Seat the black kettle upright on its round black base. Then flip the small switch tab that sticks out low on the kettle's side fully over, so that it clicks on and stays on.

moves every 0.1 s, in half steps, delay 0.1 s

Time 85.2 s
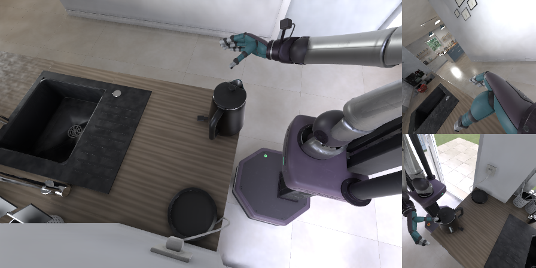C566 R518631384408535480480505598096t515488623i521606624m504606625r487607622l472604602e602558307

hold
Rt507504501i500503499m500501500
Rt537527501i501509496m500509499r500504499
Rt558557487i503525486m500522495r499513495l497504497
Rt550582467i505530479m500539482r497528485l494509493
Rt510588453i505530475m500535479r496531480l490516486
Rt486561464i503516485r496521484l491516485
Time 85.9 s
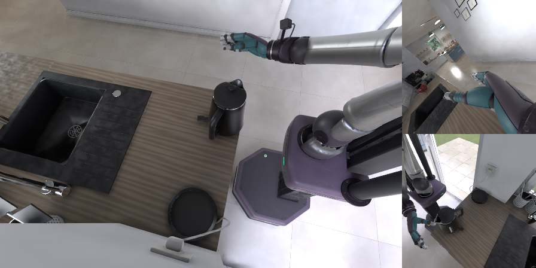C566 R518631384408535480480505598074t574540612i524627613m504630620r486621616l470606601e602558307

Rt479531482i501505495l494508492
Rt489509496i500499501m501501499r499502498l497503497
Ri498480512m501488509r500496504l499500499
Rt501498501i497457512m501464516r502477513l501491505
Rt501497503i497448502m500445510r503453512l505471510
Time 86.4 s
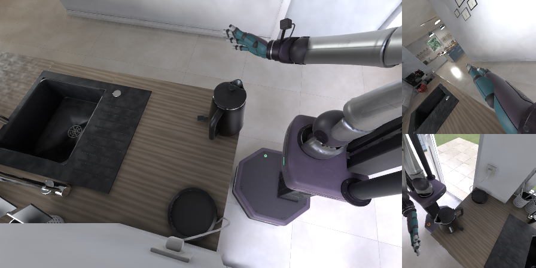C566 R518631384408535480480505598026t560601576i526636605m504648606r483641601l461619590e602558307

Rt502497501i499462493m500449498r503450503l506458503
Rt505497501r502463494l505464496
Rt504498500i500494497
Rt503498501m500496498r501493496
Rt500499501r500497497l501497497
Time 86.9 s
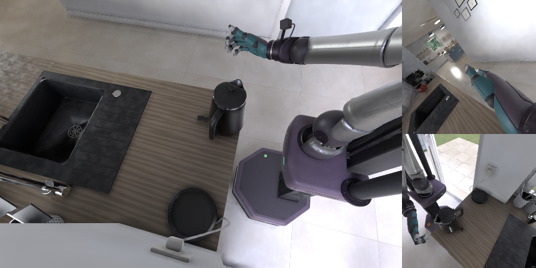C566 R518631384408535480480505598000t564597579i523581606m505586612r486581608l467572594e602558307

R496498502499502498500m500499499r500498498
R489498505497506495500
R479492511495514489500
R464486513492524484500
R463484512493526481500
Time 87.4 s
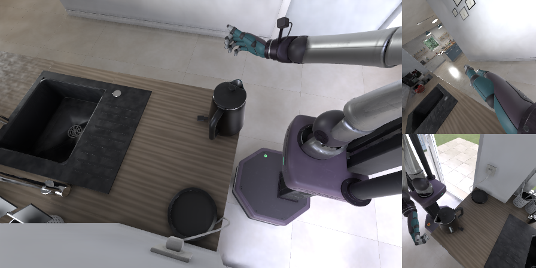C566 R516631385409537482484507598000t564596579i523580605m505584611r487578606l469569591e603558307

R471486505496520487500
R483488502496514491500
R488490499497510495500
R487492497497510495500
R488492499497510495500
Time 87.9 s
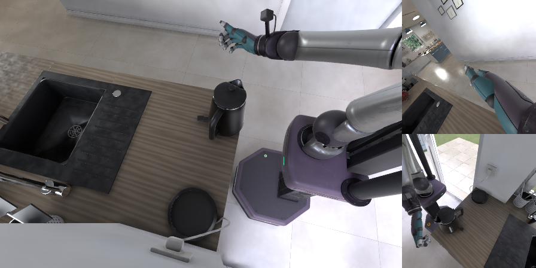C566 R510628386411545493499513599000t564596580i523580605m505584611r487578606l469569591e606558304

R488490499497508495500e518500509
R490488498497508495500e528502520
R488490499497510495500e531502531
R480480492498518492500e534502537
R471474481496526487500e524502535
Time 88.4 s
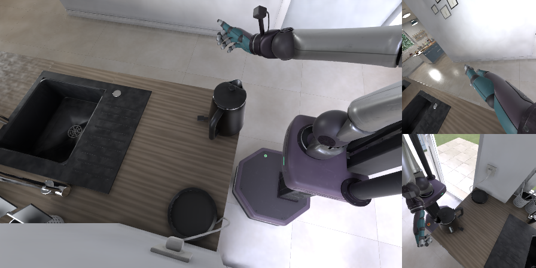C566 R508626386413549499506514599000t564596580i523580605m505584611r487578606l469569591e610559307

R463466462494534483500
R462460450494538483500
R465460435494542483500
R471462423496544484500
R475468414500546487500
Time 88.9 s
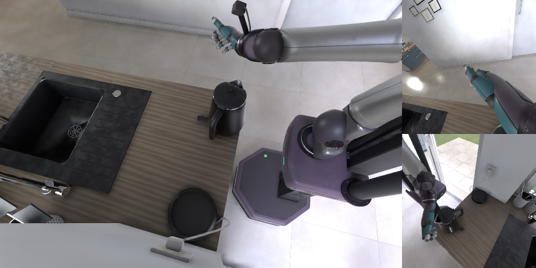C566 R501619379421558518532516593000t564596580i523580605m505584611r487578606l469569591e612558312

R482476409503546487500
R487486406505546488500
R490496404508544489500
R494508402512544492500
R496518402516544492500
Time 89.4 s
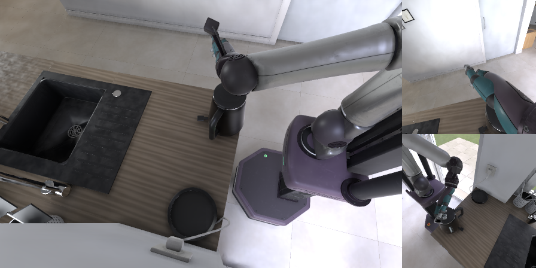C566 R498615360438565544564509577000t564596580i523580605m505584611r487578606l469569591e598557316

R498528405519542493500
R499536409521540494500
R503546416525540497500e383530467
R506554421529538499500
R506560428531538500500e390544445
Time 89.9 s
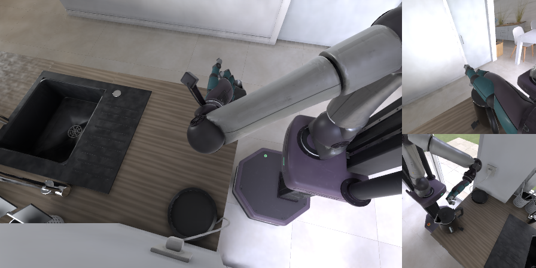C566 R498620340459560569585496553000t564596580i523580605m505584611r487578606l469569591e574560313

R508566436531536500500e400552425
R510572444532534502500e418560393
R512576452533532504500e434568372
R514578457537528506500e445578367
R518580464538526508500e450590373
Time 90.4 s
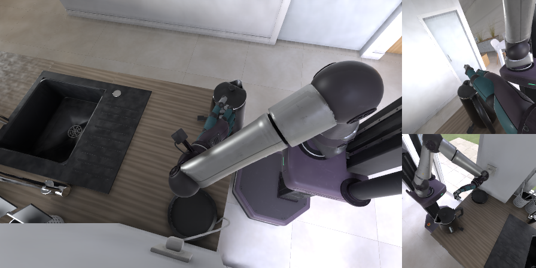C566 R500635327481540590596487526000t564596580i523580605m505584611r487578606l469569591e553572295

R521584474538526510500e454600384
R522586482538524510500e455610395
R521586489538524510500e459616409
R521584494537520511500e464620419
R521574498531518509500e472610436
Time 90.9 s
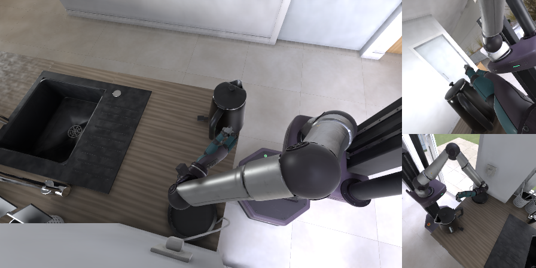C566 R505652321498510599599489503000t564596580i523580605m505584611r487578606l469569591e543594269

R518556500524512508500e482588451
R512534501516508505500e491558469
Re496530484
R504504503
hold
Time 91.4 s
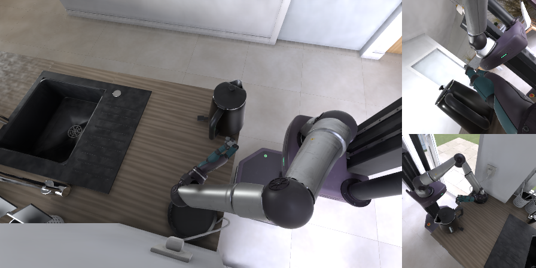C566 R508663320508492599600495492000t564596580i523580605m505584611r487578606l469569591e539612259

hold
hold
hold
R504498503
R505498502
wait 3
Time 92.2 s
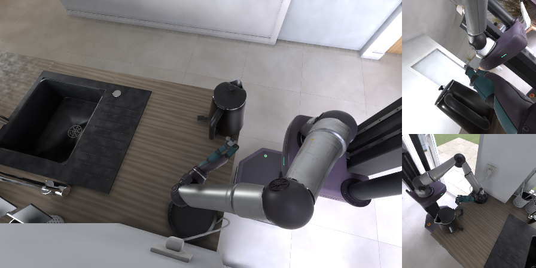C566 R508663321508493599600495492000t564596580i523580605m505584611r487578606l469569591e539611259

R501498515500502500500
R500496531500506500500
R498494555500510500500
R497494571500514500500
R493494575500512500500
R487496569500510500500
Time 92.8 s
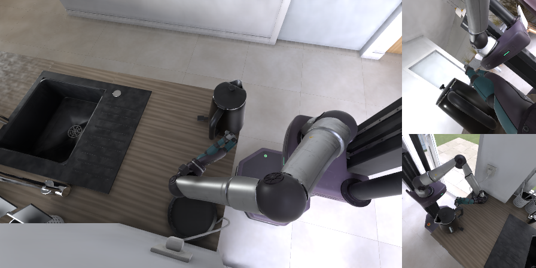C566 R508662328513493599599495487000t564596580i523580605m505584611r487578606l469569591e535612263

R478496555
R473498540
R468500525
R467500514e481526512
R471500505
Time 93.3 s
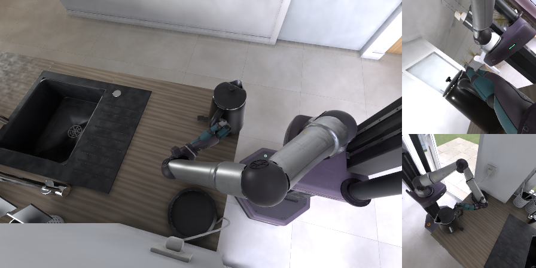C566 R503662339517492598598495482000t564596580i523580605m505584611r487578606l469569591e529614270

R479500502
R489500501
hold
Rl500499501
Ri499485491m500483491r501484491
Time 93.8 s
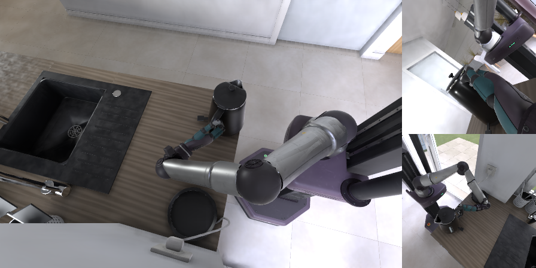C566 R498662340517493598598494483000t564596580i523580605m505584611r487578606l469570591e527617271

Ri499476479m500473477r501475478l500499500
Ri500478478m500476476r501478476
Ri500486483m501485481r502486481l500495496
Rt499500500i501499499m500499499r501499499l501495496
Rt498501500i500499498m500499498r500499499l501495497
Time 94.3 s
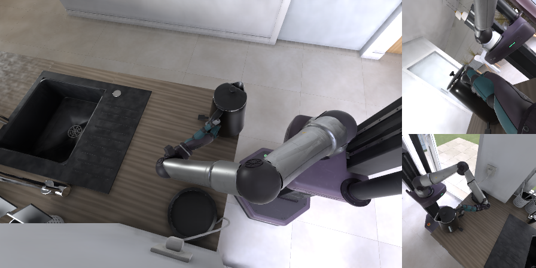C566 R498662340517493598598495483000t564596580i522554583m505555585r488551580l469566589e527617271

Rt496502500i500499497m500499498r500499498l501496498
Rt495502499i500498497m500498497r500499497l500496498
Rt496502499i500498496m500498496r500499497l500496497
Rr500499497l500496497
R502498499498502501500t498501500i500498496m500498496
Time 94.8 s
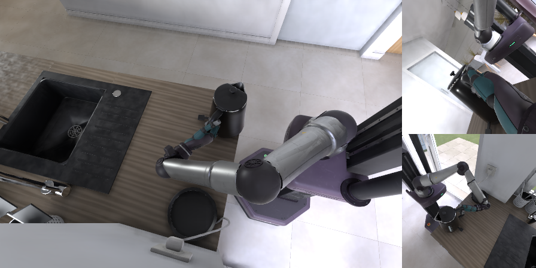C566 R498662340517492598598495483000t559598579i522554583m505554583r488551579l469559585e527617271

Rm500499496r500499497
Rm500499496r500499497l500499499
Rt501499501i500498497m500499496l500499499
R501498497t504498501r500499497
R507498496500500500500t505497501i500498497m500499496l501499499
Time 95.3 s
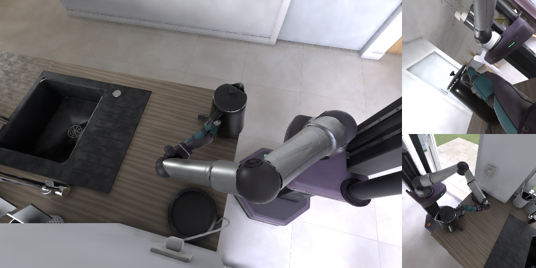C566 R498662340517493598598495482000t560598579i522552582m505551580r488549577l469557582e527617272

R516498492i500498497m500499496r500499497
R531498487500500500500i500498497l500499499
R545498482502500499500i500499497m500499496r500499497l500499499
R556498481i500499497l500499499
R560498486502500499500i500499497m500499496r500499497l500499499
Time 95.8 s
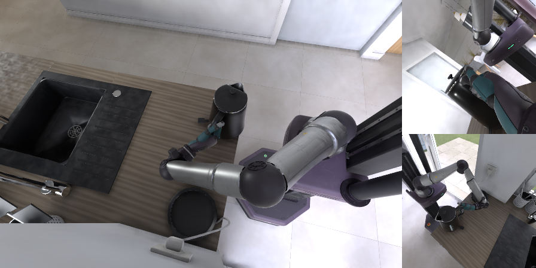C566 R503662338517491598598495482000t564596579i522550579m505548576r488546573l470556581e529615270

R562498489502500499500i500499497l500499499
R561498492504500498500i500499497m500500497r500500498e528484475
R560496495504500500500r500500498l500498498e528486475
R559494497504500500500i500499497m500500497r500500498l500499499
R554488500506498499500r500500498l500499499
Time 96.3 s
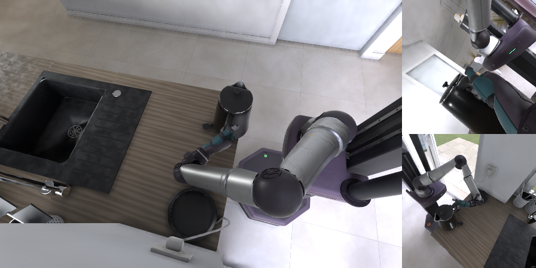C566 R515662335517489598598495482000t564595579i522547576m505545572r488545571l470554579e535611265

R544478503506496499500m500500498r500500498l500499499
R529462504508492498500t498501500i500500498m500500498
R517450503510490497500t495503499r500500498
R510442502512490496500t493503499m500500498
R508442503513490496500t494503499
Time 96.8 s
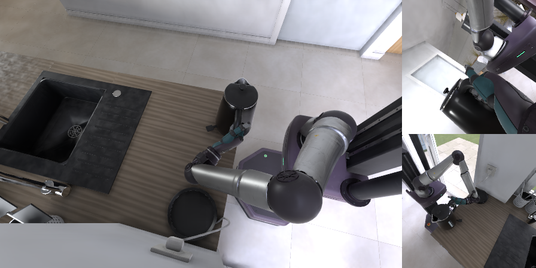C566 R522656335512485598599494487000t561597579i522546577m505543570r488543569l470553578e541605262

R506448504512492496500t495502499i500500497r500500499
R506460504510494497500
R504474503508496498500m500500498
Rt498500500
Rr500500499
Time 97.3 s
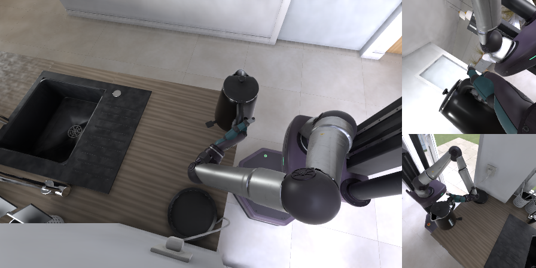C566 R522647335507480598599493491000t555600578i522546577m505543570r488543568l470553578e546600261

Rt499500500
hold
Rr500500499
R501494497505496497500
R497492490505490497500
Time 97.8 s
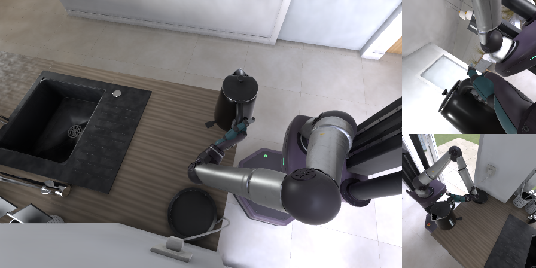C566 R522647335507480598599493492000t554600578i522545577m505542569r488542568l470553578e546600261

R488488477505482497500
R483484466505472497500
R476482456507462496500e546496466
R474480453506456499500
R473480451506454499500
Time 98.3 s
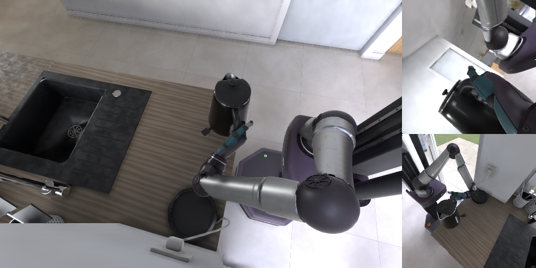C566 R518645328488479597599491510000t554600578i522545577m505542569r488542568l470553578e551598258

R472480453504452500500
R474482457504452500500
R473482460504450500500r500500499
R478484464504452500500
R477484467505452502500
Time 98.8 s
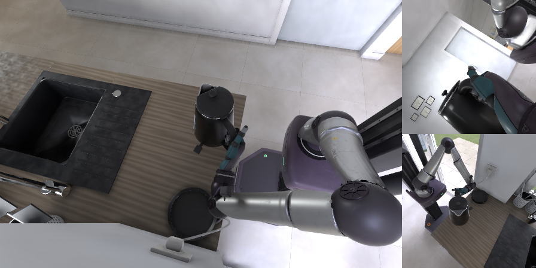C566 R510642318454479586589491545000t554600578i522545576m505542569r488542568l470553578e564593254

R478486473504452503500
R479486475504452503500
R480488478504452503500e544488494
R479488481504452503500
R479490484504452503500
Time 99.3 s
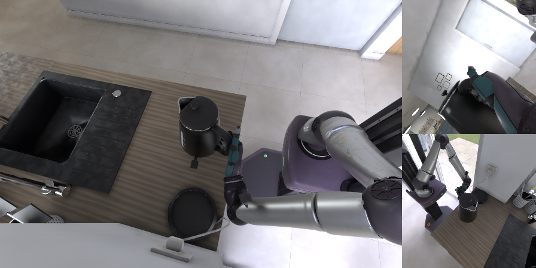C566 R503640311426478564567491574000t554600578i522545576m505542569r488542568l470553578e574588254

R479490486504452503500
R479492490504452503500
R480492492504450503500
R479492495502452504500
R479492495502452504500
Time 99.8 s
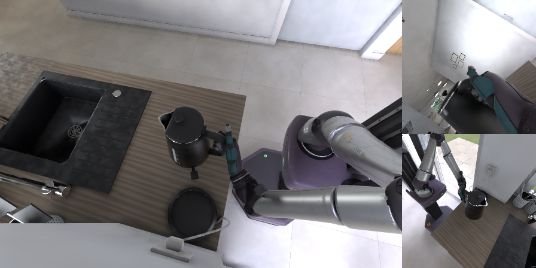C566 R497640306408479532535491593000t554600578i522545576m505542569r488542568l470553578e581584255

R480494496502452504500
R479494499502452504500
R479494499502452504500e497516490
R479494502500452504500e487522487
R479496502500452504500e475526486
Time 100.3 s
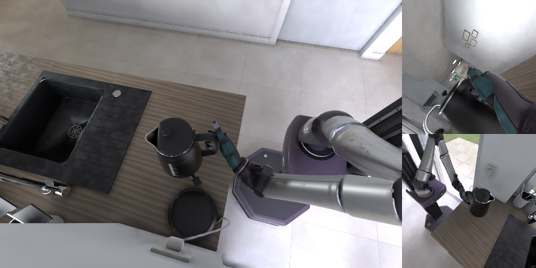C566 R491640304402479497499491600000t554600578i522545576m505542569r488542568l470553578e583583256

R479496502500452504500e460524491
R479498502500452504500
R479496502500452504500
R479498502498452505500
R479496502498452505500
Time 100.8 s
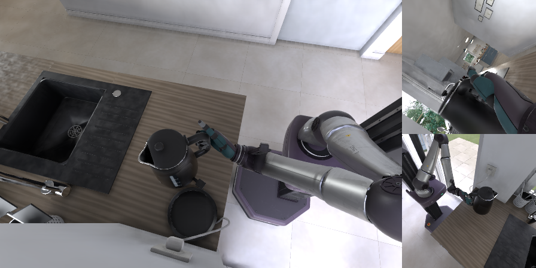C566 R486641302410479461463491592000t554600578i522545576m505542569r488542568l470553578e575586254

R478498500498452505500e412550503
R478498500498452505500
R479498497498452505500
R479496497498452505500
R480496496496452506500e414556525
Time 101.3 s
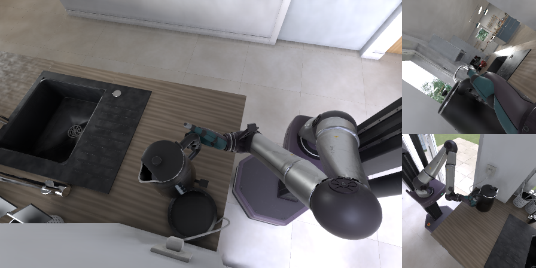C566 R482643299430480432432492573000t554600578i522545576m505542569r488542568l470553578e557595256

R481498494496452506500
R482500491496450506500
R483500488497452504500
R485500487497454504500e442530545
R487502487497458504500e449476586
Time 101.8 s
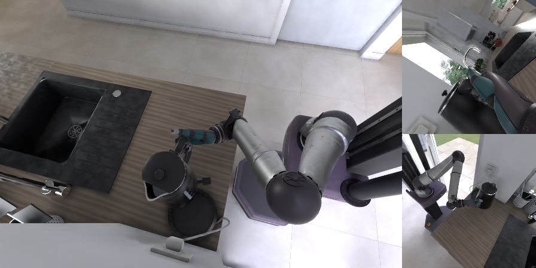C566 R478644296459479411410492543000t554600578i522545576m505542569r488542568l470553578e541606261

R489500483496458504500e456430631
R490494480494456505500e466416647
R493490477496454506500e474442627
R497492475498458505500e481468597
R498494479498466505500e485484568
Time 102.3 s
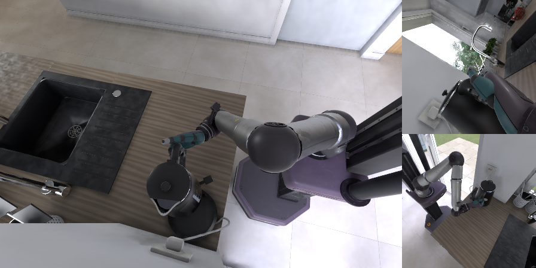C566 R477646291490478403401493511000t554600578i522545577m505542569r488542568l470553578e532596284

R499494485497476504500e487494546
Re492498529
R501492497495494503500
hold
hold
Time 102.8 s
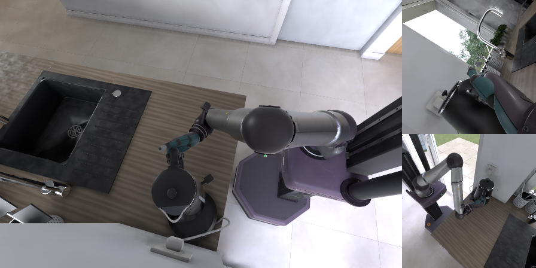C566 R477647288505479402400492497000t554600578i522545577m505542569r488542568l470553578e530594293

hold
hold
R503494501494500501500
R503492501
R503490501492500502500
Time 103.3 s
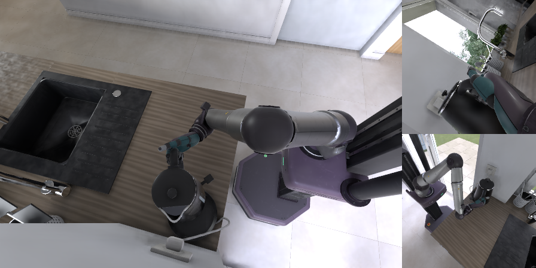C566 R477647288505478403400491497000t554600578i522545577m505542569r488542568l470553578e530594293

hold
hold
hold
R504494500
R504496494496496500500e499500507
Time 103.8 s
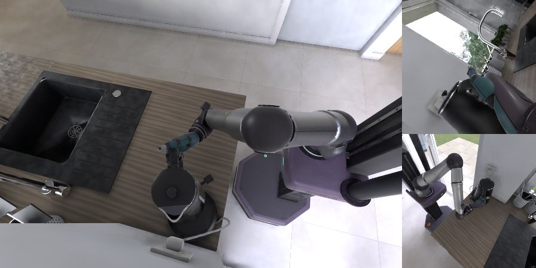C566 R477646288505477403400491497000t554600578i522545577m505542569r488541568l470553578e530594293

R505500487496490502500e496502511
R504504476496482502500e492506515
R505508469496476502500e488510517
R505512462496472502500e486512516
R505512462496472502500e485514514
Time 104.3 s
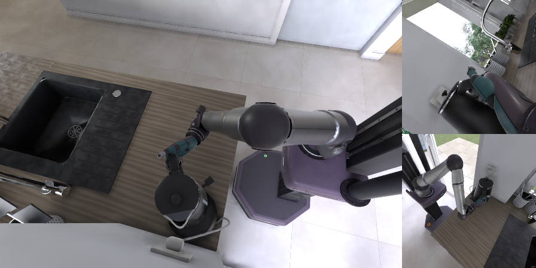C566 R477648284516478404401491486000t554600578i522545577m505542569r488541568l470553578e529594295

R506512463496472502500e486516512
R505512464496474502500e487516509
R505514473496480502500e487516509
R505514482496488500500e487512515
R504514494496494500500e489510519
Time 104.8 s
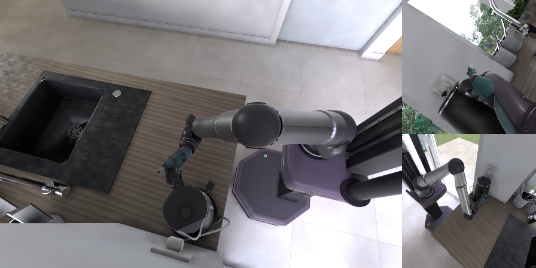C566 R478652276534478408406490467000t554600578i522545577m505542569r488541568l470553578e526598297

R504514498e490508521
R504512500e490508521
R503512501500500500500i500501498e492504520
R503506501t503499500i500502505m500502508r500502507l500502503e495502513
Rt506498501i500518521m500520532r500516526l499507509
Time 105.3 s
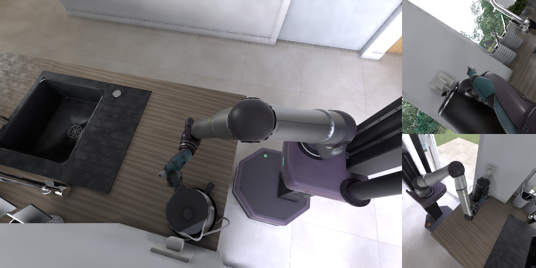C566 R478656275536479409407490466000t554600578i522545577m505542569r488541568l470553578e524599301

Rt507498501i501532526m500536539r499530535l499510510
Rt506498501i501530519r498534528l499512509
Rt505498501i501518508m500521511l499509505
Ri501508502m500512503r499511503
R504500500i500504501
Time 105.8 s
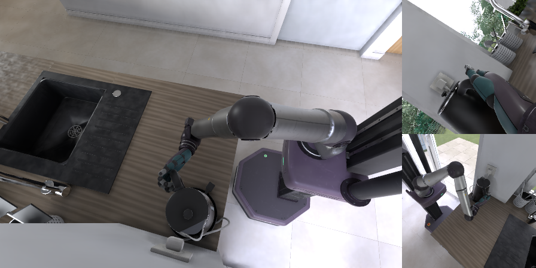C566 R478656276536479409407490466000t563596579i523578604m505578610r487577605l468567591e523599302

hold
hold
R496500500
R485498501e495502518
R467498505e493504535
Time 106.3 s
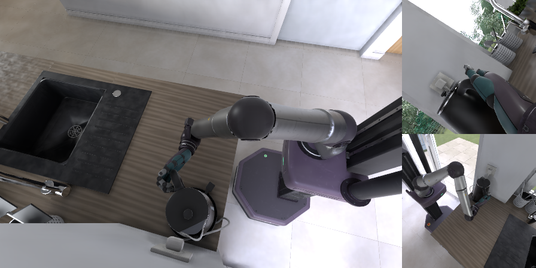C566 R478657275536479409407490466000t564596580i523581605m505584611r487578605l468568591e523600302

R453494514e491506549
R449494528504504498500e494502555
R452490537509508500500e501492555
R470490548520512499500e515472548
R489490555529518499500e529456530
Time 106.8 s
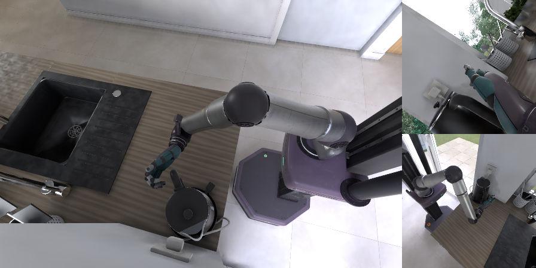C566 R468656280534481408406491468000t564596580i523581605m505584611r487578605l468568591e522600312

R508494556535522498500
R520496553538524499500
R528500548539524498500
R534504541539524498500
R539508534541524497500
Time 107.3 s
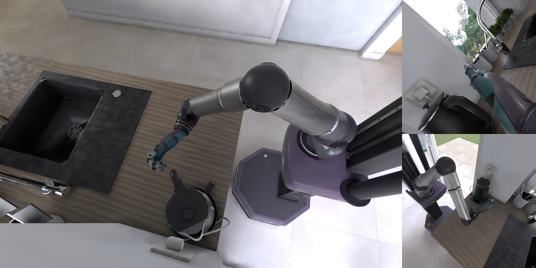C566 R469656291517507402402500483000t564596580i523581605m505584611r487578605l468568591e530589315

R543510528539524498500
R545512522540524496500
R548514516538524497500
R552516510540524496500
R555520502540524496500
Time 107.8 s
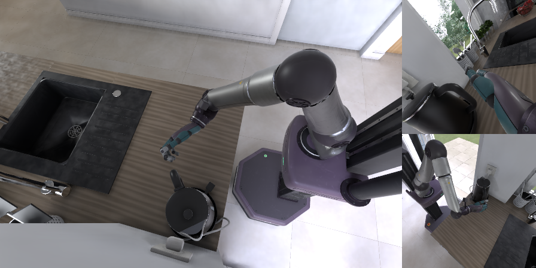C566 R478660296500536407400505502000t564596580i523581605m505584611r487578605l468568591e544576309

R555522495539522494500
R554524487539522494500e590454471
R555526480539522494500
R554526473539524494500
R555528466541524493500
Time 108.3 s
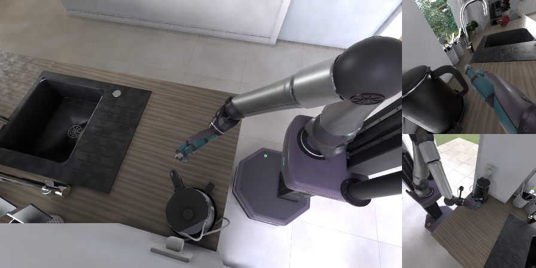C566 R488667294486562423403505522000t564596580i523581605m505584611r487578605l468568591e563565303

R554528460541522493500e597474492
R549528455537520493500e581484487
R542526455532518493500
R535524458528516493500
R530520465523512493500
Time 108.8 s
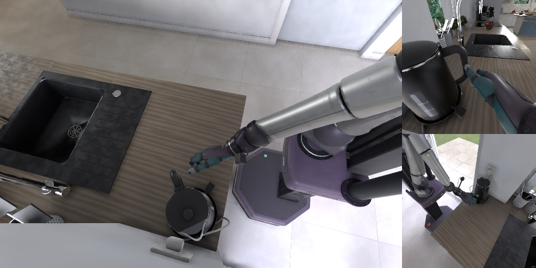C566 R498674286479581446408502538000t564596580i523581605m505584611r487578605l468568591e582560301

R522514473518508496500
hold
hold
hold
hold
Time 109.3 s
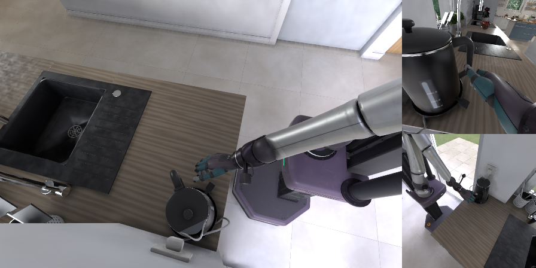C566 R501676282479587455410500543000t564596580i523581605m505584611r487578605l468568591e588561293

hold
hold
hold
R501502502
hold
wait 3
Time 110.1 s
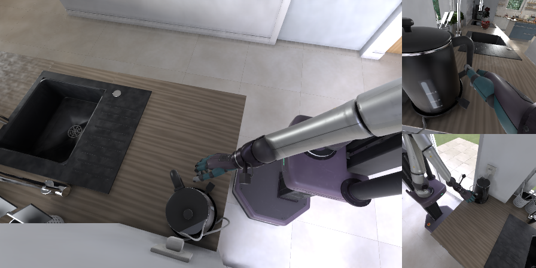C566 R501677282479587455410500543000t564596580i523581605m505584611r487578605l468568591e588561293

Ri500504502m500503502
Rt497503498i501527509m500518508r500507504l500503502
Rt495505496i503545504m500543507r498530509l498516507
Rt493506497i503549493m499553498r497552501l495534506
Rt495505497i502531488m499548484r496553489l493545495
Rt495504498i501516489m500526485r498535484l494536488
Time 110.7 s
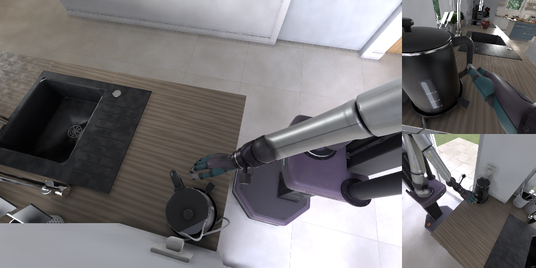C566 R501677282479587455410500543017t559601576i526631607m504635617r484620613l465594600e588561293

Rm500510491r499515489l497516491
Rt501498501i497494506m500496503r500503497l500503497
Rt501488509i491465524m499459521r500481513l501494505
Rt495474513i490432528m500412508r504430518l504467515
Rt483462510i495421515m502404471r507403485l513430500
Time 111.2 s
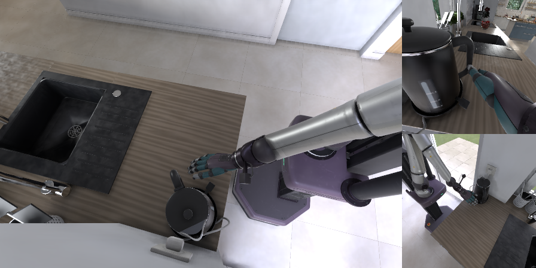C566 R501677282479587455410500543011t556597581i520620617m504626621r483632608l461616592e588561293

Rt470455499i499445503m503437450r506423452l515429470
Rt474465496m502479462r504466455l507456460
Rt484480494l505488470
Rm500500495r500499493l504499492
Rt497497497i500498500m500500498r500500495l502500495
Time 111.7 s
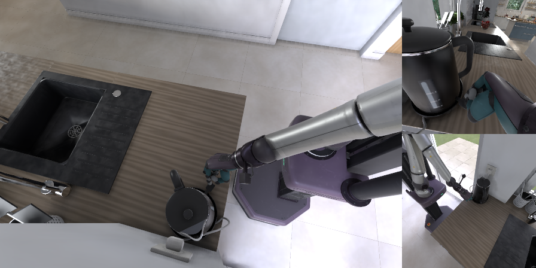C566 R501677282479587455410500543000t524547582i516553626m506544576r490540571l476538563e588561293

R503506501t497497499i501495499
R503518501t498498499
R504530500
R504538500
R504536500
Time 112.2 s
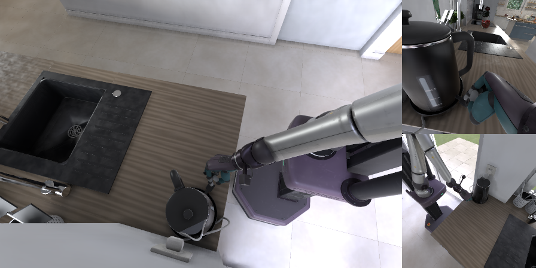C566 R502680282479587455410500543000t521544580i518548624m506544575r490540566l478539560e585562290

R503530501
R503524501
R501522502
R501518502
R501514502i500499500
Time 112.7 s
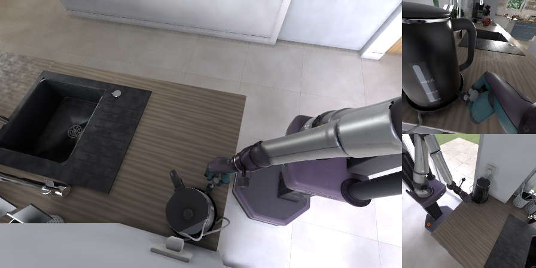C566 R502687282479587455410500543000t521544580i518548624m506544575r490540566l478539560e579566282

R501508502i499500500
hold
hold
hold
Re495496512
Re489490528
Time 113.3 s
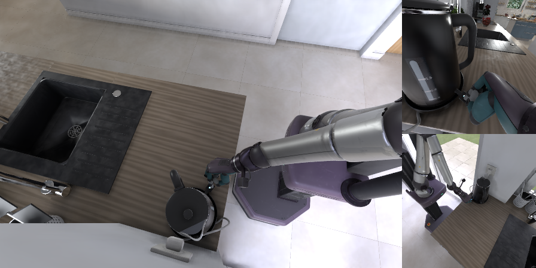C566 R502688282479587455410500543000t521544580i517548624m506544575r490540566l478539560e577567280

Re485488541
Re484488544
Re486488543
Re486490543
Re486492543
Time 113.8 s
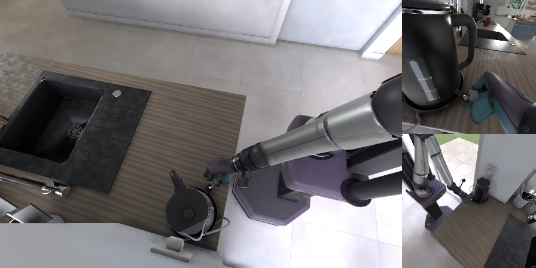C566 R502688282479587455410500543000t521544580i517548624m506544575r490540566l478539560e574565288

R503498501e489492541
R503492501e499490534
R504480503
R505464506
R510450511
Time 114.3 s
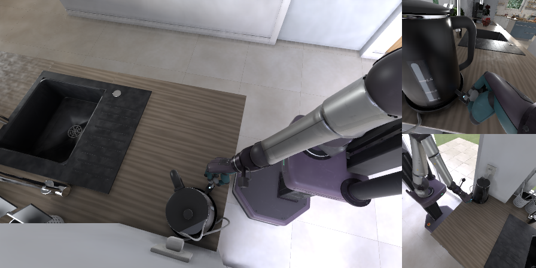C566 R502686282479587455410500543000t521544580i517548624m506544575r490540566l478539560e573563296

R517438521
R522430531
R528430538
R529434537
R524448530
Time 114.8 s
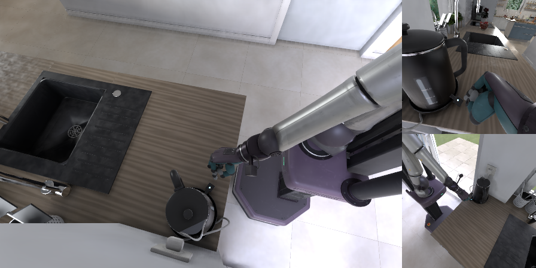C566 R506673287478587455410500543000t521544580i517548624m506544575r490540566l478539560e590558309

R520464522
R511480513
hold
hold
hold
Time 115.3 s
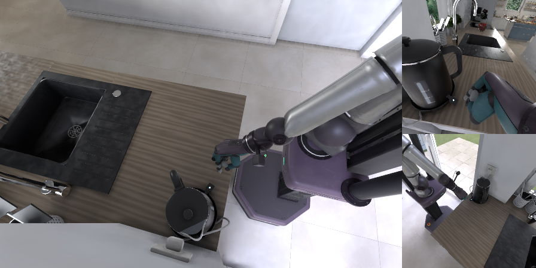C566 R509666291479587455410500543000t521544580i517548624m506544575r490540566l478539560e602557320

hold
hold
hold
hold
hold
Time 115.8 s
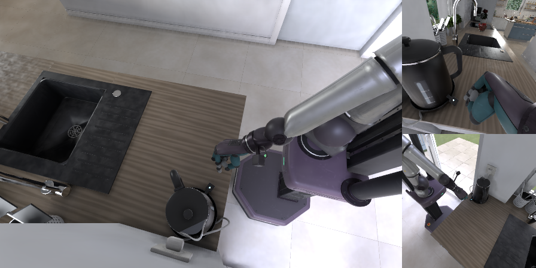C566 R509666291479587455410500543000t521544580i517548624m506544575r490540566l478539560e602557320

hold
hold
hold
hold
hold
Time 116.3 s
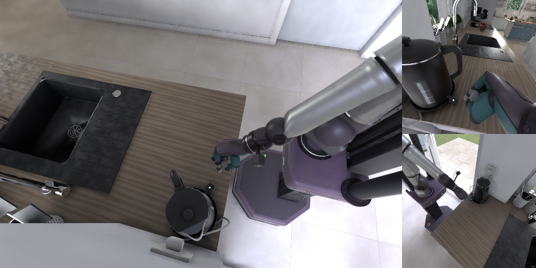C566 R509666291479587455410500543000t521544580i517548624m506544575r490540566l478539560e602557320

done
